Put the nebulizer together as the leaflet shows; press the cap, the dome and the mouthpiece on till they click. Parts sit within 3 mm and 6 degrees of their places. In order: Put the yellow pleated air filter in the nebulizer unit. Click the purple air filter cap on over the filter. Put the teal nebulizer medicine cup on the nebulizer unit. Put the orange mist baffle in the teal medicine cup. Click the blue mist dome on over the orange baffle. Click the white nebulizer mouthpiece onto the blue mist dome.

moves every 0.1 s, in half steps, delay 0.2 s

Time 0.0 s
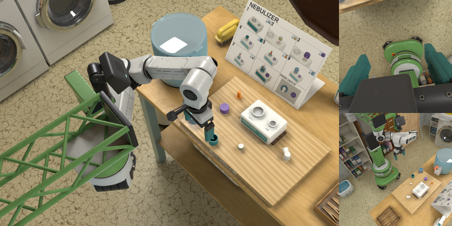C556 R496809439500600500560500420094e435786480

hold
B503501501
B509504505
B517508510
B524511513
B528514515
B530515516
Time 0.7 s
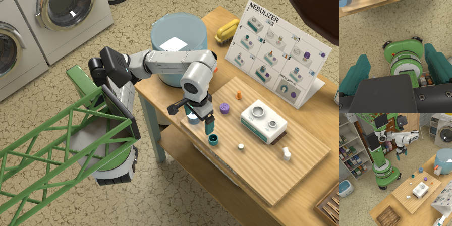C556 R497809449500600500563500422094e434786489

B529514516
B525512515
B519509511
B512505506
hold
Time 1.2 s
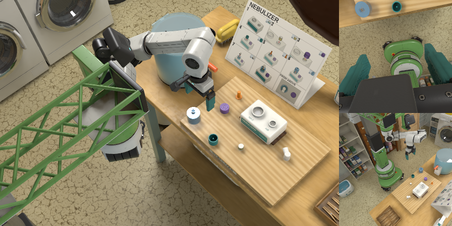C556 R498809470500600500567500426094e433786506

hold
hold
hold
hold
hold
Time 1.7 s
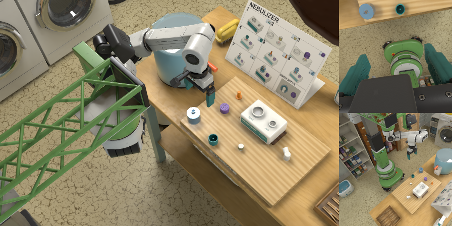C556 R498809472500600500567500426094e433786508

R512522497500500500460e504502500
R527546492500500500460e511506500
R542570490500500500460e520506500
R549586487e524498500
R555596485501500498460e530496500
R557596486501500498465e537502501
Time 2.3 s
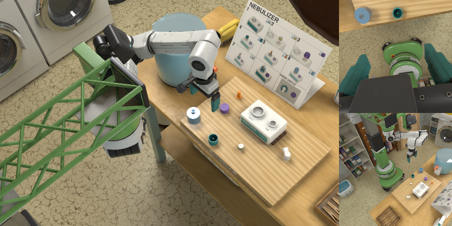C556 R505821470500600500567500426087e437787508

R556598487e545522496
R554596487
R555598485
R555598485
R555598485e550550480
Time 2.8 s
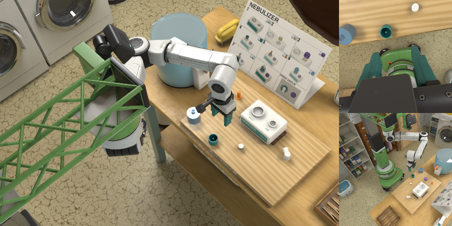C556 R519847467500600500567500426048e449794506

R552596486e545554476
R549592489e539564471
R542584490e532558472
R527564492e520540480
R513542495e509522489
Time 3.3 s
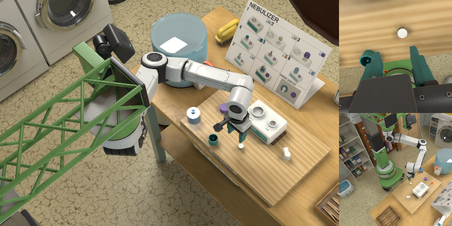C556 R533873463499600500567500426048e460809500

R504522500
hold
hold
hold
hold
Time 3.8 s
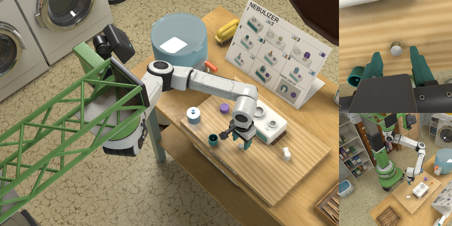C556 R536881463500600500567500426048e462812498

hold
R500498500
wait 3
R501518498500500500485
R501534498
R501538498
R501530498
R499518497
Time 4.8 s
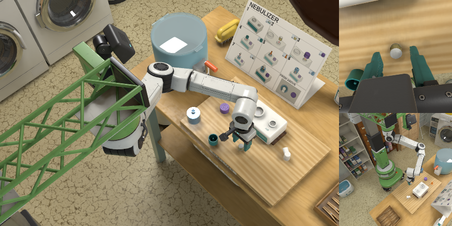C556 R536885463500600500567500426046e462815497

R500506500
hold
R500500500500500500484
hold
hold
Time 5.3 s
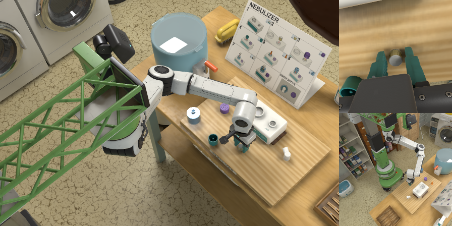C556 R536889462500600500567500426024e462817496

hold
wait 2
R502478501
R507454503
R525434513e521460511
R546428525e535452509
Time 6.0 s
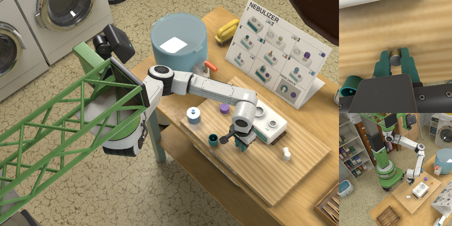C556 R536886463500600500567500426021e462815497

R564430534e548456501
R573440538e553464495
R580452542e559464489
R582462542e562466483
R576476540e557476479
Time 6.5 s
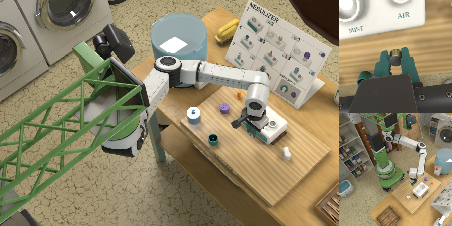C556 R551868471500600500567500426021e475804497

R565492535e549486478
R542510523
R521520511
R507518505
R502510501
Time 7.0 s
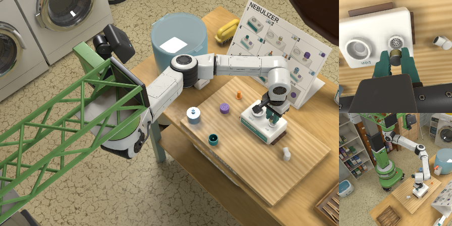C556 R567866479500600500567500426021e486801492

hold
hold
hold
R498506499
R496514498
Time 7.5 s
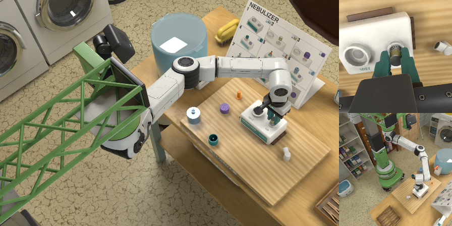C556 R568868480500600500567500426021e486801492

R496516498
R498514499
R500514500
R500516500
hold
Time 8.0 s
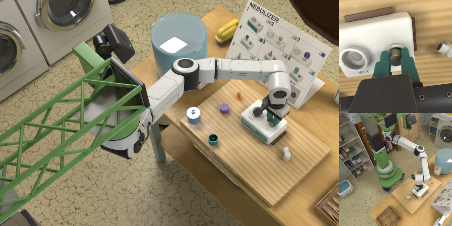C556 R567872479500600500567500426021e486803491

hold
hold
R499500497500500500515
hold
hold
R498498499
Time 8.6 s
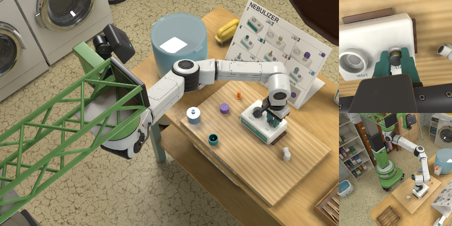C556 R567873479500600500567500426025e486804491

hold
hold
R500496500500500500529
R499480502
R494462504
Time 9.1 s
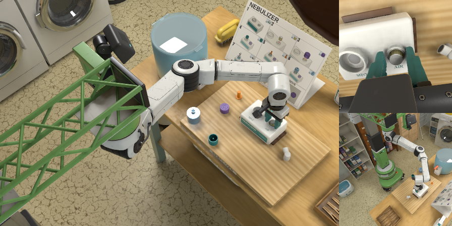C556 R567873479500600500567500426049e486804491

R470462519e469476526
R443474536
R420490552
R411500559
R405510561499500502500e403506532
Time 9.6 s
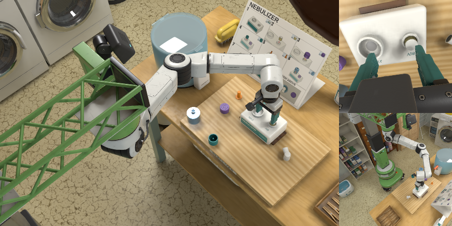C556 R556866486501600501567500426065e474801498

R405516561e406506524
R408522560e410512517
R411528559e412512512
R419536554e421514505
R432540545e437518499
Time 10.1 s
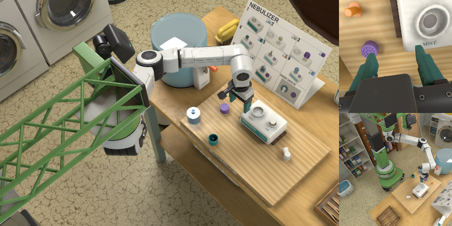C556 R532871502500600500567500426065e449804504

R457542527e463520495
R480536511e485516495
R495520502
R499506502
hold
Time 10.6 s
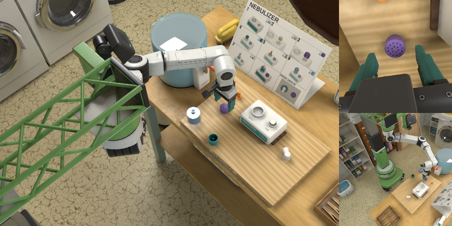C556 R522880509500600500567500426065e440808503

hold
R502518501500500500485
R502536501
R503540499
R501532498
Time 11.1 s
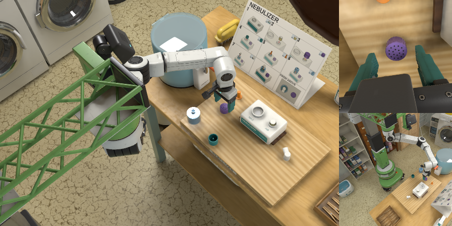C556 R522884509500600500567500426065e441810502

R500518500
R500506500
hold
R500500500500500500460
R500500500500500500460
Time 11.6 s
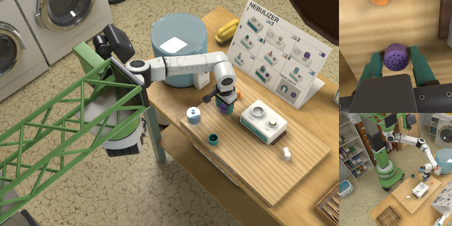C556 R522889509500600500567500426050e442813501

R500498500500500500460
hold
hold
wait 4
R502478496
R508454492
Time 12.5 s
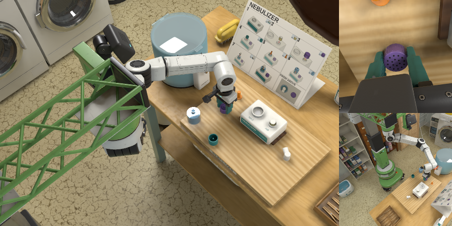C556 R522889509500600500567500426038e442813501

R525436483e519466513
R546432470e539462511
R562434457e557468505
R569444452e568474499
R575452448e577478494
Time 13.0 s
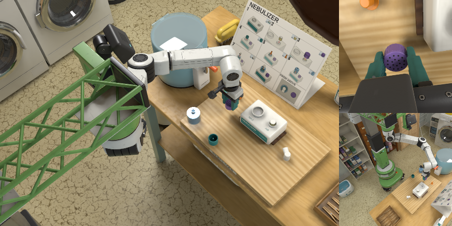C556 R533872502500600500567500426038e449805503

R580458448e579480489
R581466444e582482483
R581474444
R583480445
R580490448
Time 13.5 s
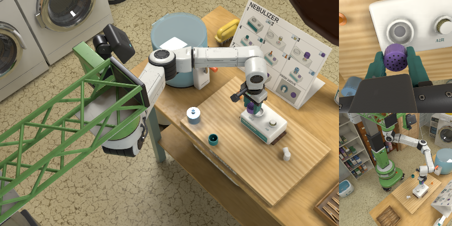C556 R552863489500600500567500426038e471800500

R565506456
R545522467
R523530482e522508484
R509530495
R502518501
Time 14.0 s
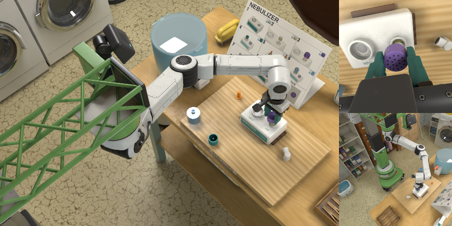C556 R567867479500600500567500426038e486801492

hold
hold
hold
R497504501
R497510501
R500514500
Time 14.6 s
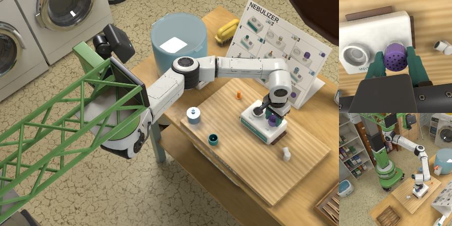C556 R567868479500600500567500426038e486802492

R500514500
R500516500
R500518500
R498520499
R498518499
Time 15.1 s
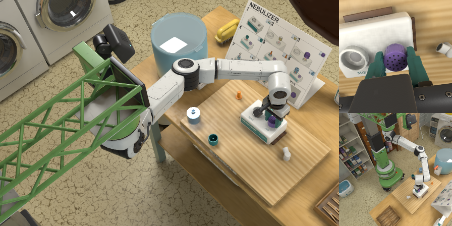C556 R567872479500600500567500426038e486804491

R498518499
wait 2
R498508499
R500498500
R500496500
hold
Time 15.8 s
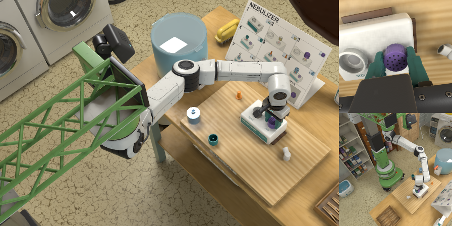C556 R567873479500600500567500426038e486805491

hold
R500496500500500500515
hold
hold
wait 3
R498490499500500500513
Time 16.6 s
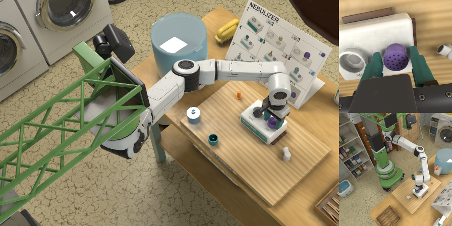C556 R567873479500600500567500426053e486804491

R498470499
R487460499e489478515
R465466496e470482524
R438480492e444494532
R413492488
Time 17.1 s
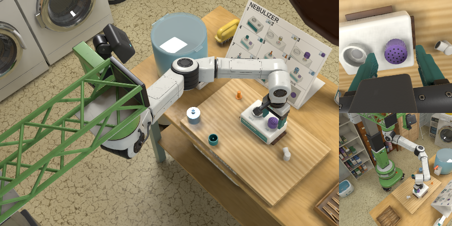C556 R564866479500600500567500426066e483801494

R398502488
R394510488
R395516487e407516523
R393520486e408514516
R395522487e406516511
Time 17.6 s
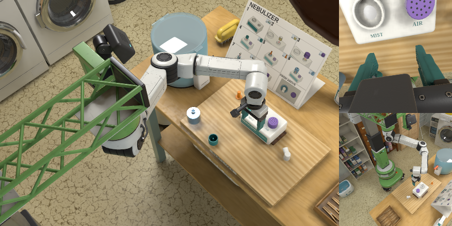C556 R538867476501600500567500426066e460805502

R396526487e406518505
R403530486
R413532488
R436534492
R465534496
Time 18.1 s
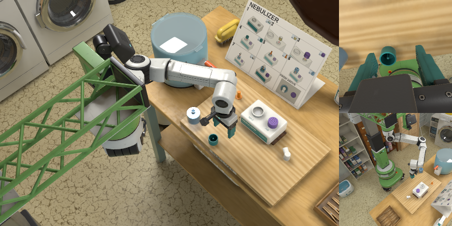C556 R514873472501600500567500426066e435809502

R486524498
R496510500
R500502500
hold
hold
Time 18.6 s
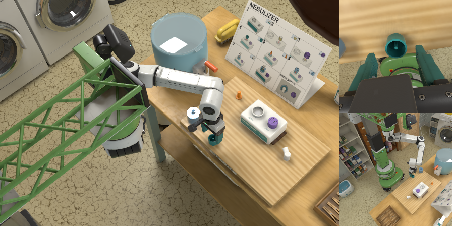C556 R507879472500600500567500426066e431812501

R504516502500500500485
R505532502
R504536500
R500528500e503508497
R500516500
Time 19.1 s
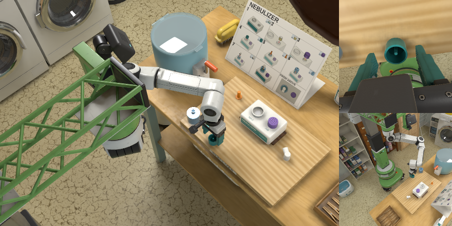C556 R508886472500600500567500426061e431815500

hold
hold
R498500499500500500484
hold
hold
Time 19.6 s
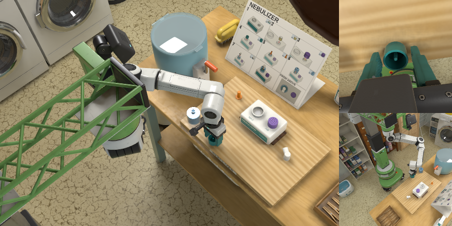C556 R508887472500600500567500426042e432815500

hold
hold
R500500500500500500495
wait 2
R505482502
R515462506
R538450519
R561450529
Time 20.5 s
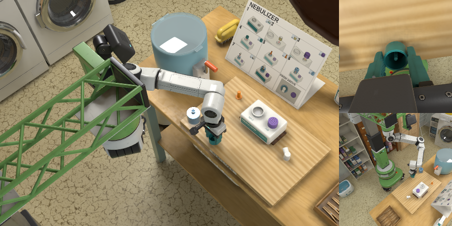C556 R510883472500600500567500426039e433813501

R576452536e567468512
R582454538
R585456540
R587460540
R589464541e576470496
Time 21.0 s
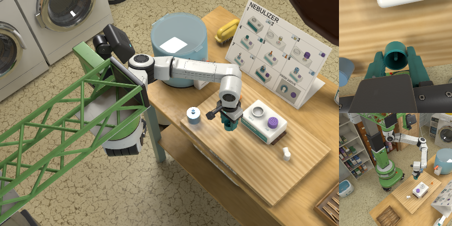C556 R531869483500600500567500426039e450806503

R587470540e576470492
R582478538e571476487
R570488531
R547502523
R525514513
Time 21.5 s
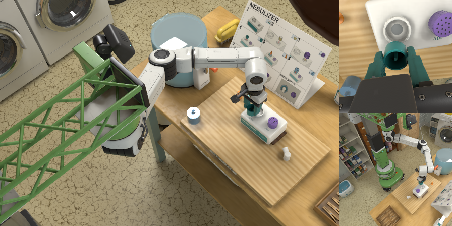C556 R552864493500600499567500426039e469800500

R508514506
hold
hold
hold
R500504500
R500508500
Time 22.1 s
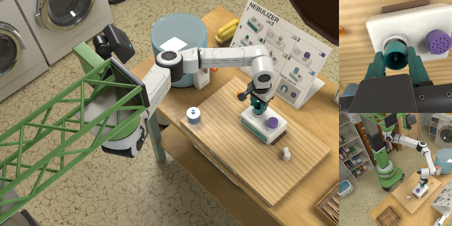C556 R554866494500600500567500426039e472800499

R501512498
R501514498
R500514500
R500512500
R498512499
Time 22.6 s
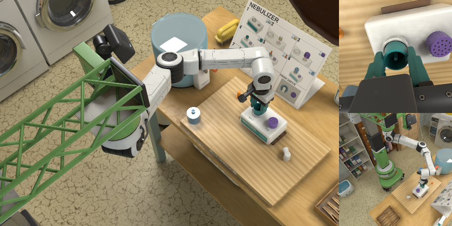C556 R554869494500600500567500426039e472802498

R498512499
R500508500
R500502500
hold
hold
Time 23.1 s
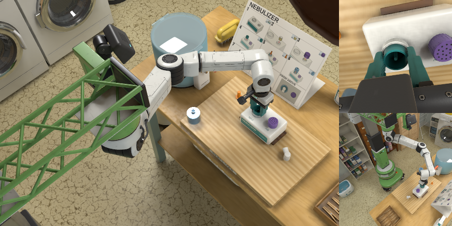C556 R554872494500600500567500426039e472804498

R500500500500500500515
hold
hold
hold
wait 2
R500490500
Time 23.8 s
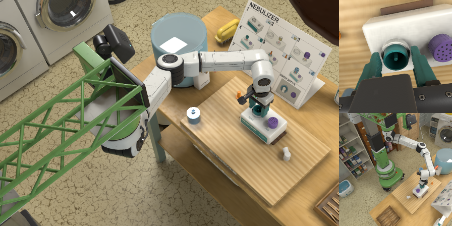C556 R554872494500600500567500426054e472804498

R500470500
R493462512
R484468532e481478513
R471482557500500500486e471482516
R461494579e460490515
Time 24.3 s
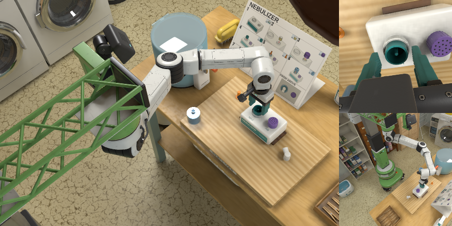C556 R553866496500600500567500426054e470800500

R454508589e459500513
R454520589e463504510
R458530580
R467540566
R477544547
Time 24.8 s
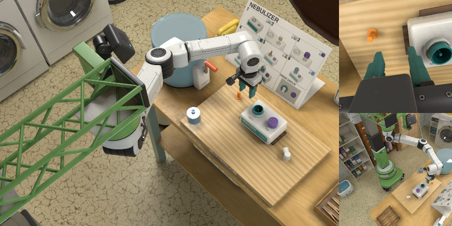C556 R542868517500600500567500426040e461800503

R488540523
R495526507
R500510500
hold
hold
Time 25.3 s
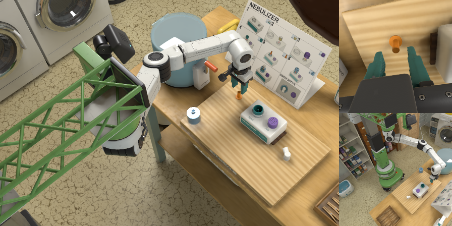C556 R538877525500600500567500426040e460804502

R501514498500500500485
R499530497
R499534497
R500526500
R500514500
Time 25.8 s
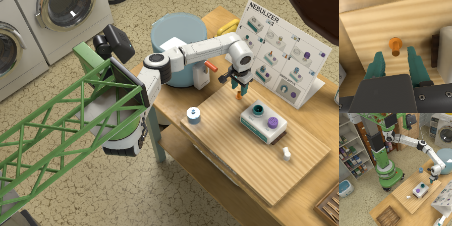C556 R538881525500600500567500426032e461807501

hold
R500500500
R500500500500500500484
hold
hold
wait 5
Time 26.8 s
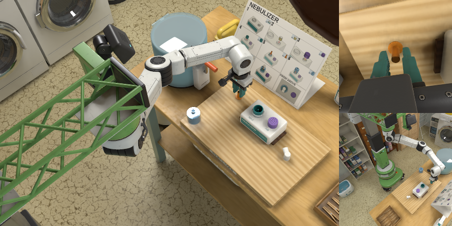C556 R538884525500600500567500426025e461808500

hold
hold
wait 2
R502476495e498484505
R506454485e493470510
R516434468
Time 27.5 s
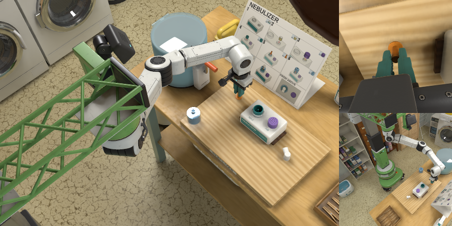C556 R538884525500600500567500426013e461807501

R525428448500500500500
R534426432
R537432427
R537438425
R538446423e535472496
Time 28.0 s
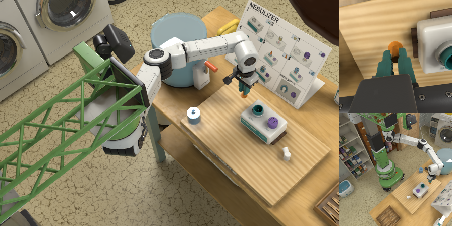C556 R545866513500600501567500426013e463799502

R535464430
R530482441
R519504462
R508520482
R502518495
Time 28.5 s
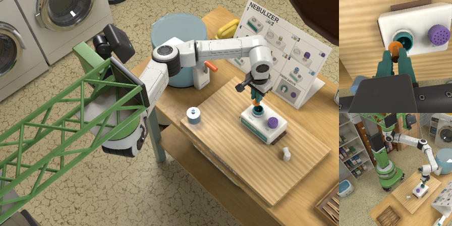C556 R554857494500600500567500426013e472796500

hold
hold
hold
R500504500
R500508500
R500512500
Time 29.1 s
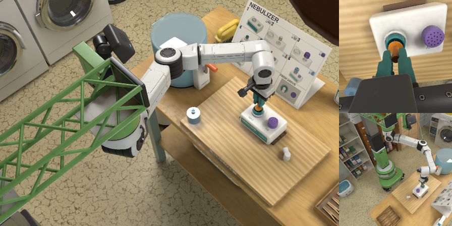C556 R554859494500600500567500426013e472797500

R500514500
R500516500
R500518500
R499518497
R499518497
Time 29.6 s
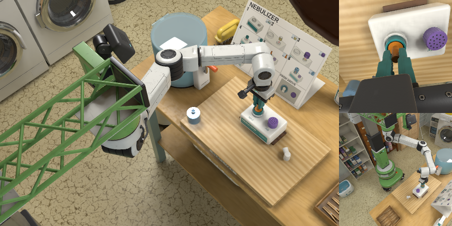C556 R554863494500600500567500426013e472800499

R500518500
R500516500
R500510500
hold
hold
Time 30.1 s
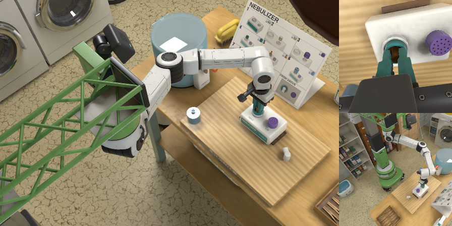C556 R554868494500600500567500426013e472802499

R500500500500500500514
hold
hold
hold
hold
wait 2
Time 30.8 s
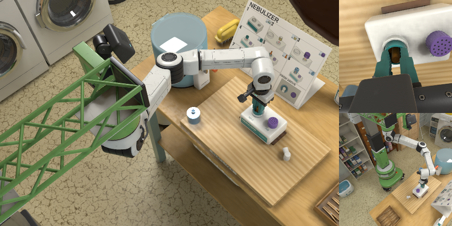C556 R554868494500600500567500426027e472802499

hold
R498490499500500500540e498490504
R497470501500500500540e497478507
R481462503500500500540
R450468504500500500538
R421482507
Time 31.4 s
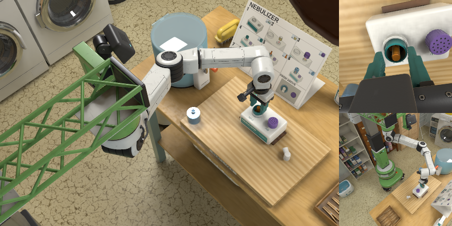C556 R554864494500600500567500426050e471799500

R402492509
R393500510e395504520
R391506509e393500514
R391508509
R389512510
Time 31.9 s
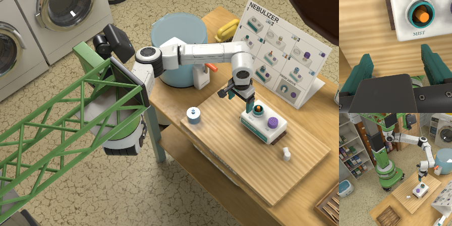C556 R531861496501600501567500426083e445799505

R389516510
R391520509
R400524509e398504479
R409528508
R432530505
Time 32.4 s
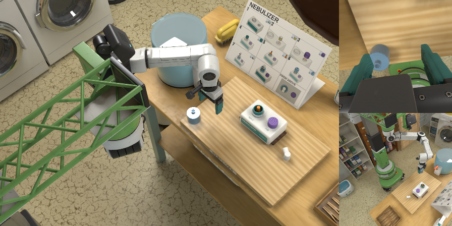C556 R499866499501600500567500426083e416802502

R462530503
R486524503
R496512500
hold
hold
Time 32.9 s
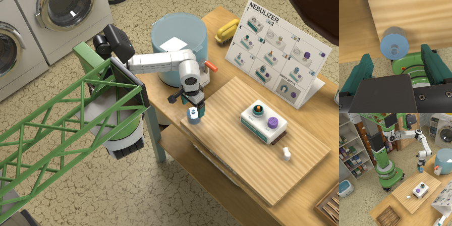C556 R489872499500600500567500426083e407805498

R499514502
R500530504500500500485
R501544503
R500546500
R498540499
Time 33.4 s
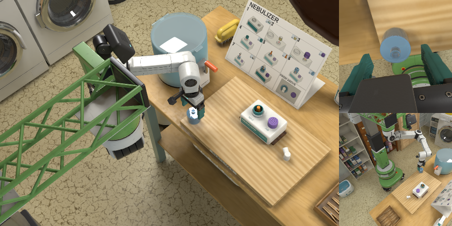C556 R489878500500600500567500426083e407808497

R498528499
R501516498
hold
hold
R500498500500500500460
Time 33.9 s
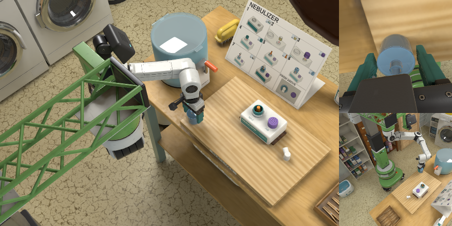C556 R489885500500600500567500426068e408812496

R500498500500500500460
R500500500500500500460
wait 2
R500498500500500500460
R500498500500500500490
R500498500500500500490
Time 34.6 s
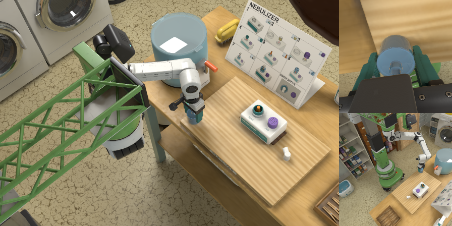C556 R489885500500600500567500426056e408812496

R500500500500500500490
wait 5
R507480499e507484510
R519460497
R545448496
R571446492
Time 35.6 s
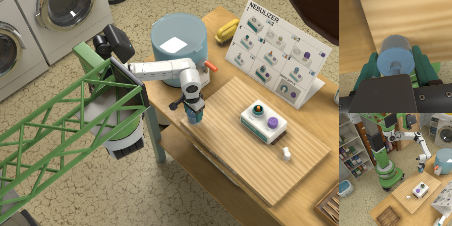C556 R491881500500600500567500426055e409809497

R589446491
R594450489
R599454489e600476520
R601456490e600472516
R601456490
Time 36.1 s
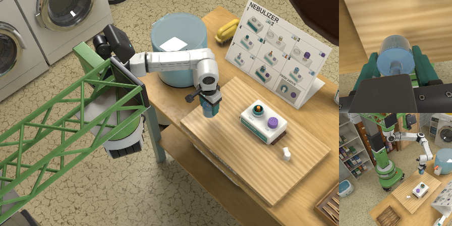C556 R514867498500600500567500426055e432804504

R601460490
R601462490
R601468490
R594474489e592476484
R583484490
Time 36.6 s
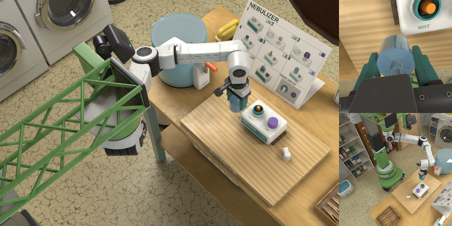C556 R538858495500600500567500426055e459798504

R557508494
R531532498
R511540500
R503536499
R500520500
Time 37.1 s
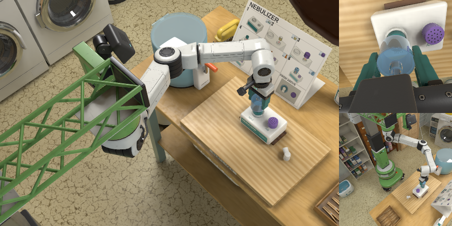C556 R554859494500600500567500426055e472798500

hold
hold
R498506499
R498512499
R500516500
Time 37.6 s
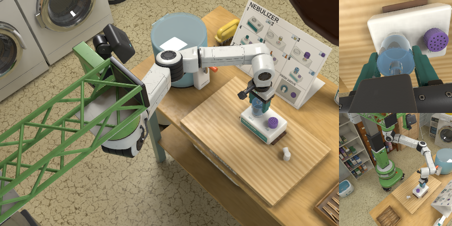C556 R554864494500600500567500426055e472800499

R500514500
R500516500
R500516500
R498518499
R498518499e500502500
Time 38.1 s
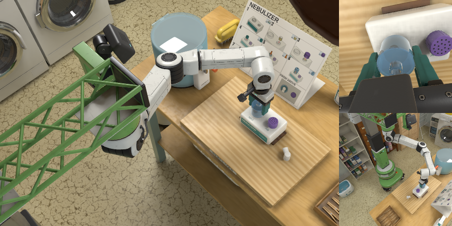C556 R554868494500600500567500426055e472803498

R500518500
R500524500
R500526500
hold
hold
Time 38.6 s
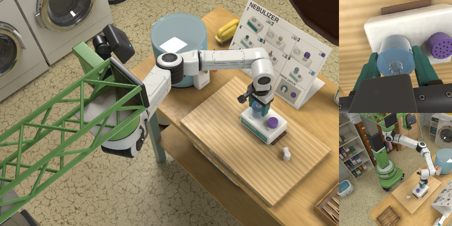C556 R554869494500600500567500426055e473802498

R498510499
R500500500
R500496500
hold
R500496500
hold
R500496500500500500516
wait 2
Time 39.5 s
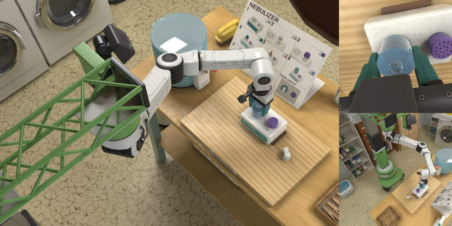C556 R554869494500600500567500426055e472803498

hold
hold
hold
R498496499
R498478499
R500456500
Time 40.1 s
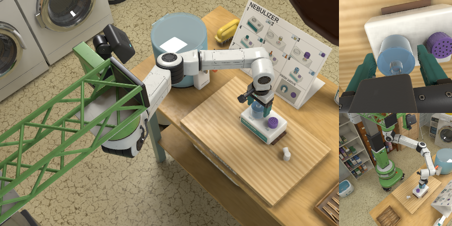C556 R554869494500600500567500426071e472802498

R501444498500502500500
R503444493500510500479
R512460477500530500500e515474500
R521478463500550500500e527478494
R525494452500564500500e531488489
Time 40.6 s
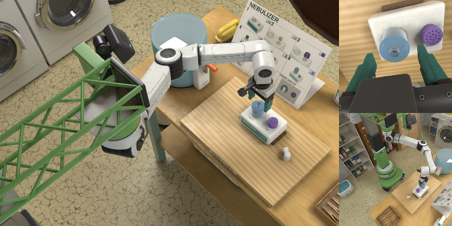C556 R555856492500600500559500419071e473796500

R527504448500570500500e535498485
R528510447500572500500e536500483
R529514445500574500500e537500481
R529516445500574500500
R530518447500574500500
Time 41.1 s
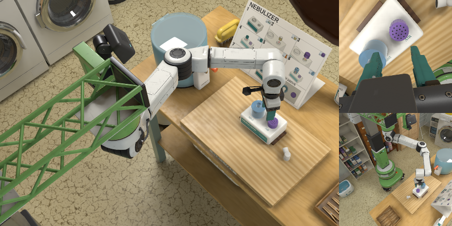C556 R563858478500600500499500400050e482795496

R530520447500574500500
R528522447500574500500e537502475
R528526447500572500500
R530526447501572498500
R529532445501574498500
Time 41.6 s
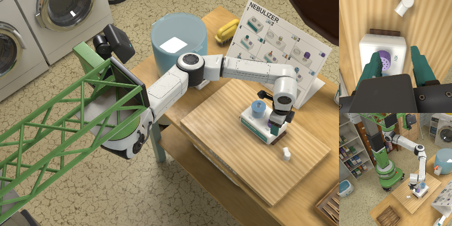C556 R571863464500600500436500423050e493796489

R528534447500572500500
R525540452500566500500e535512465
R522542459500558500500e529508469
R514540473500538500500e519514476
R507532488500518500500
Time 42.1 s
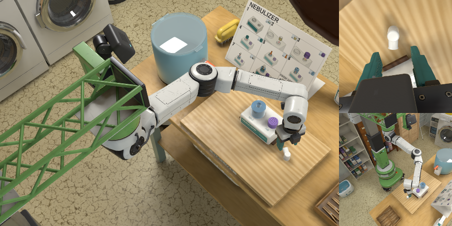C556 R578875450500600500402500479050e502800480

R502518496
hold
hold
hold
R498522499501500498485
R498544499501502498500
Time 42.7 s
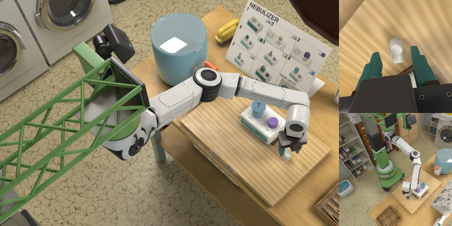C556 R579878449499600500401500484050e504802478

R498550499
R500540500
R500522500
R498508499
hold
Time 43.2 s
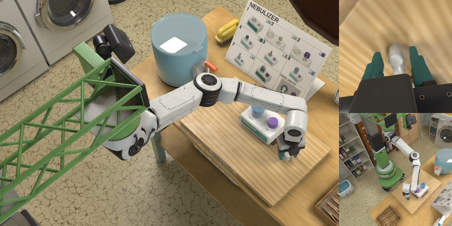C556 R579888449500600501401500485037e503808475

R500498500500500500465
hold
hold
hold
hold
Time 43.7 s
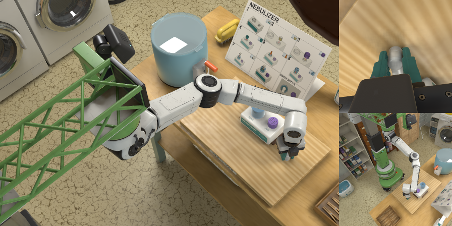C556 R579888449500600501401500485024e503808475

hold
R497474503500496500500
R493446510498486499500
R485428529498460499500e479462537
R474426545499436502500
R469432556499424502500
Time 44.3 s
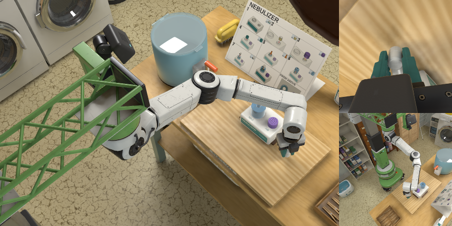C556 R577879452501600500404501471024e501803480

R468442558499422502500
R468452558500420500500e459480539
R469456556500420500500e461480535
R468460558500420500500e460486531
R468464558499420502500e459486528
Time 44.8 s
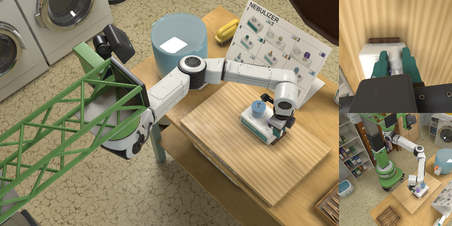C556 R569864467501600500448501415024e490797491

R468468558499420502500
R469468556500420500500
R469472556500420500500
R469476556500420500500e461492520
R470484553500424500500e464494517
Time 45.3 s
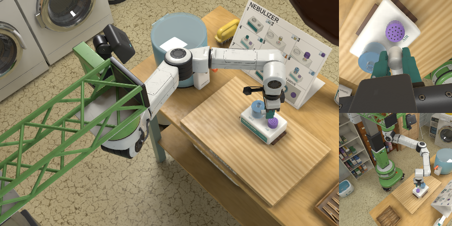C556 R560855483501600500519500402024e479795498

R475490548500434500500e470498513
R481504533500454500500e482506507
R489512521500472500500e488508503
R494512508500488500500
R499504502500496500500
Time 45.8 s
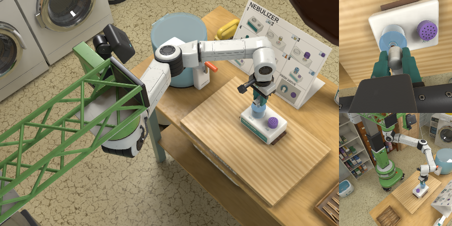C556 R554854494500600500566500425024e472795501

hold
hold
R500504500
R500508500
R500512500
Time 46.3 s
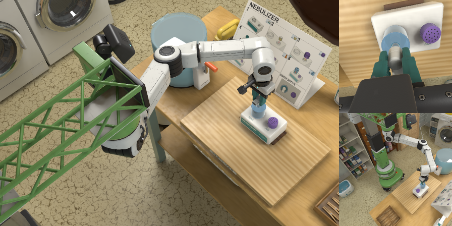C556 R554855494500600500567500426024e472795500

R501514498
R499514497
R498514499
R500516500
R500518500
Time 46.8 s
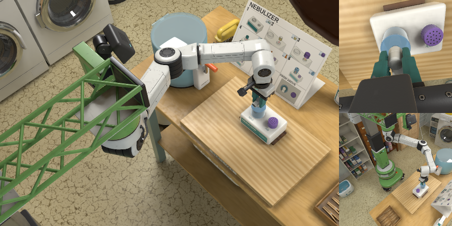C556 R554859494501600500567500425024e471797500

R498518499
R498522499
hold
R498514499
hold
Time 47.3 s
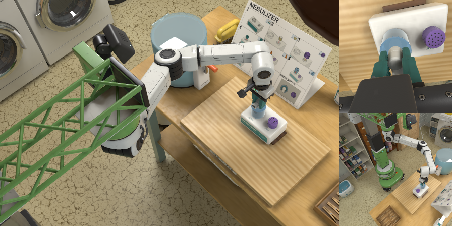C556 R554860494501600500567500425024e472799500

hold
R498506499
R498500499
R498498499
hold
hold
R498498499499500502515
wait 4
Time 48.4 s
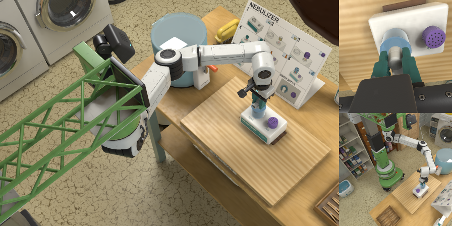C556 R554860494500600500567500425025e472799500

hold
hold
hold
R500486500500500500540
R500464500500500500540
R494444493501500498540e493468510
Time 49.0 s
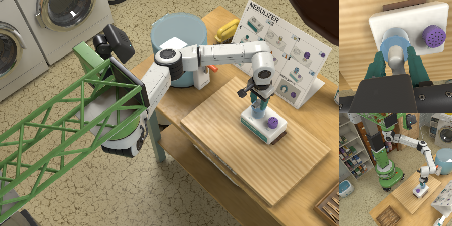C556 R554859494500600500567500425048e472798500

R481434483500500500537e483462514
R466432472
R456434461
R456446461
R465464470
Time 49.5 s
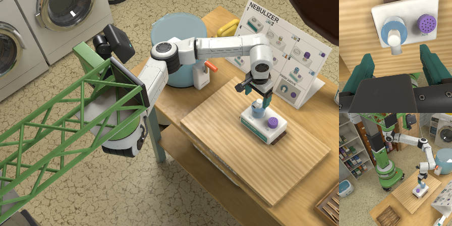C556 R549844489500600500567500425088e467790503

R478480481
hold
hold
hold
hold
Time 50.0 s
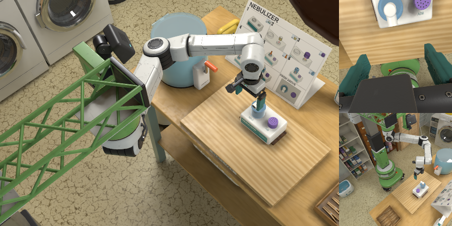C556 R543837484500600500567500425094e463789504

hold
hold
hold
hold
hold
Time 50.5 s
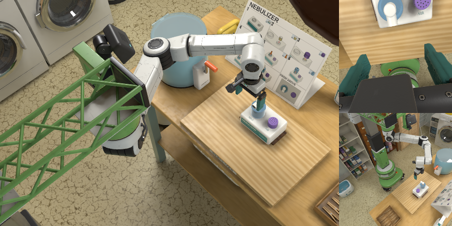C556 R543838484500600500567500425094e464789504

hold
hold
hold
hold
hold
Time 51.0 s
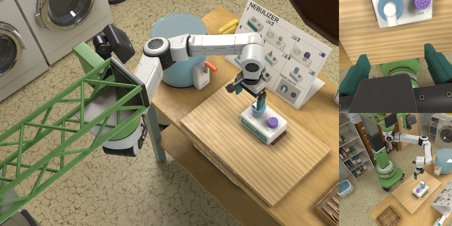C556 R543838484500600500567500425094e464789504

done
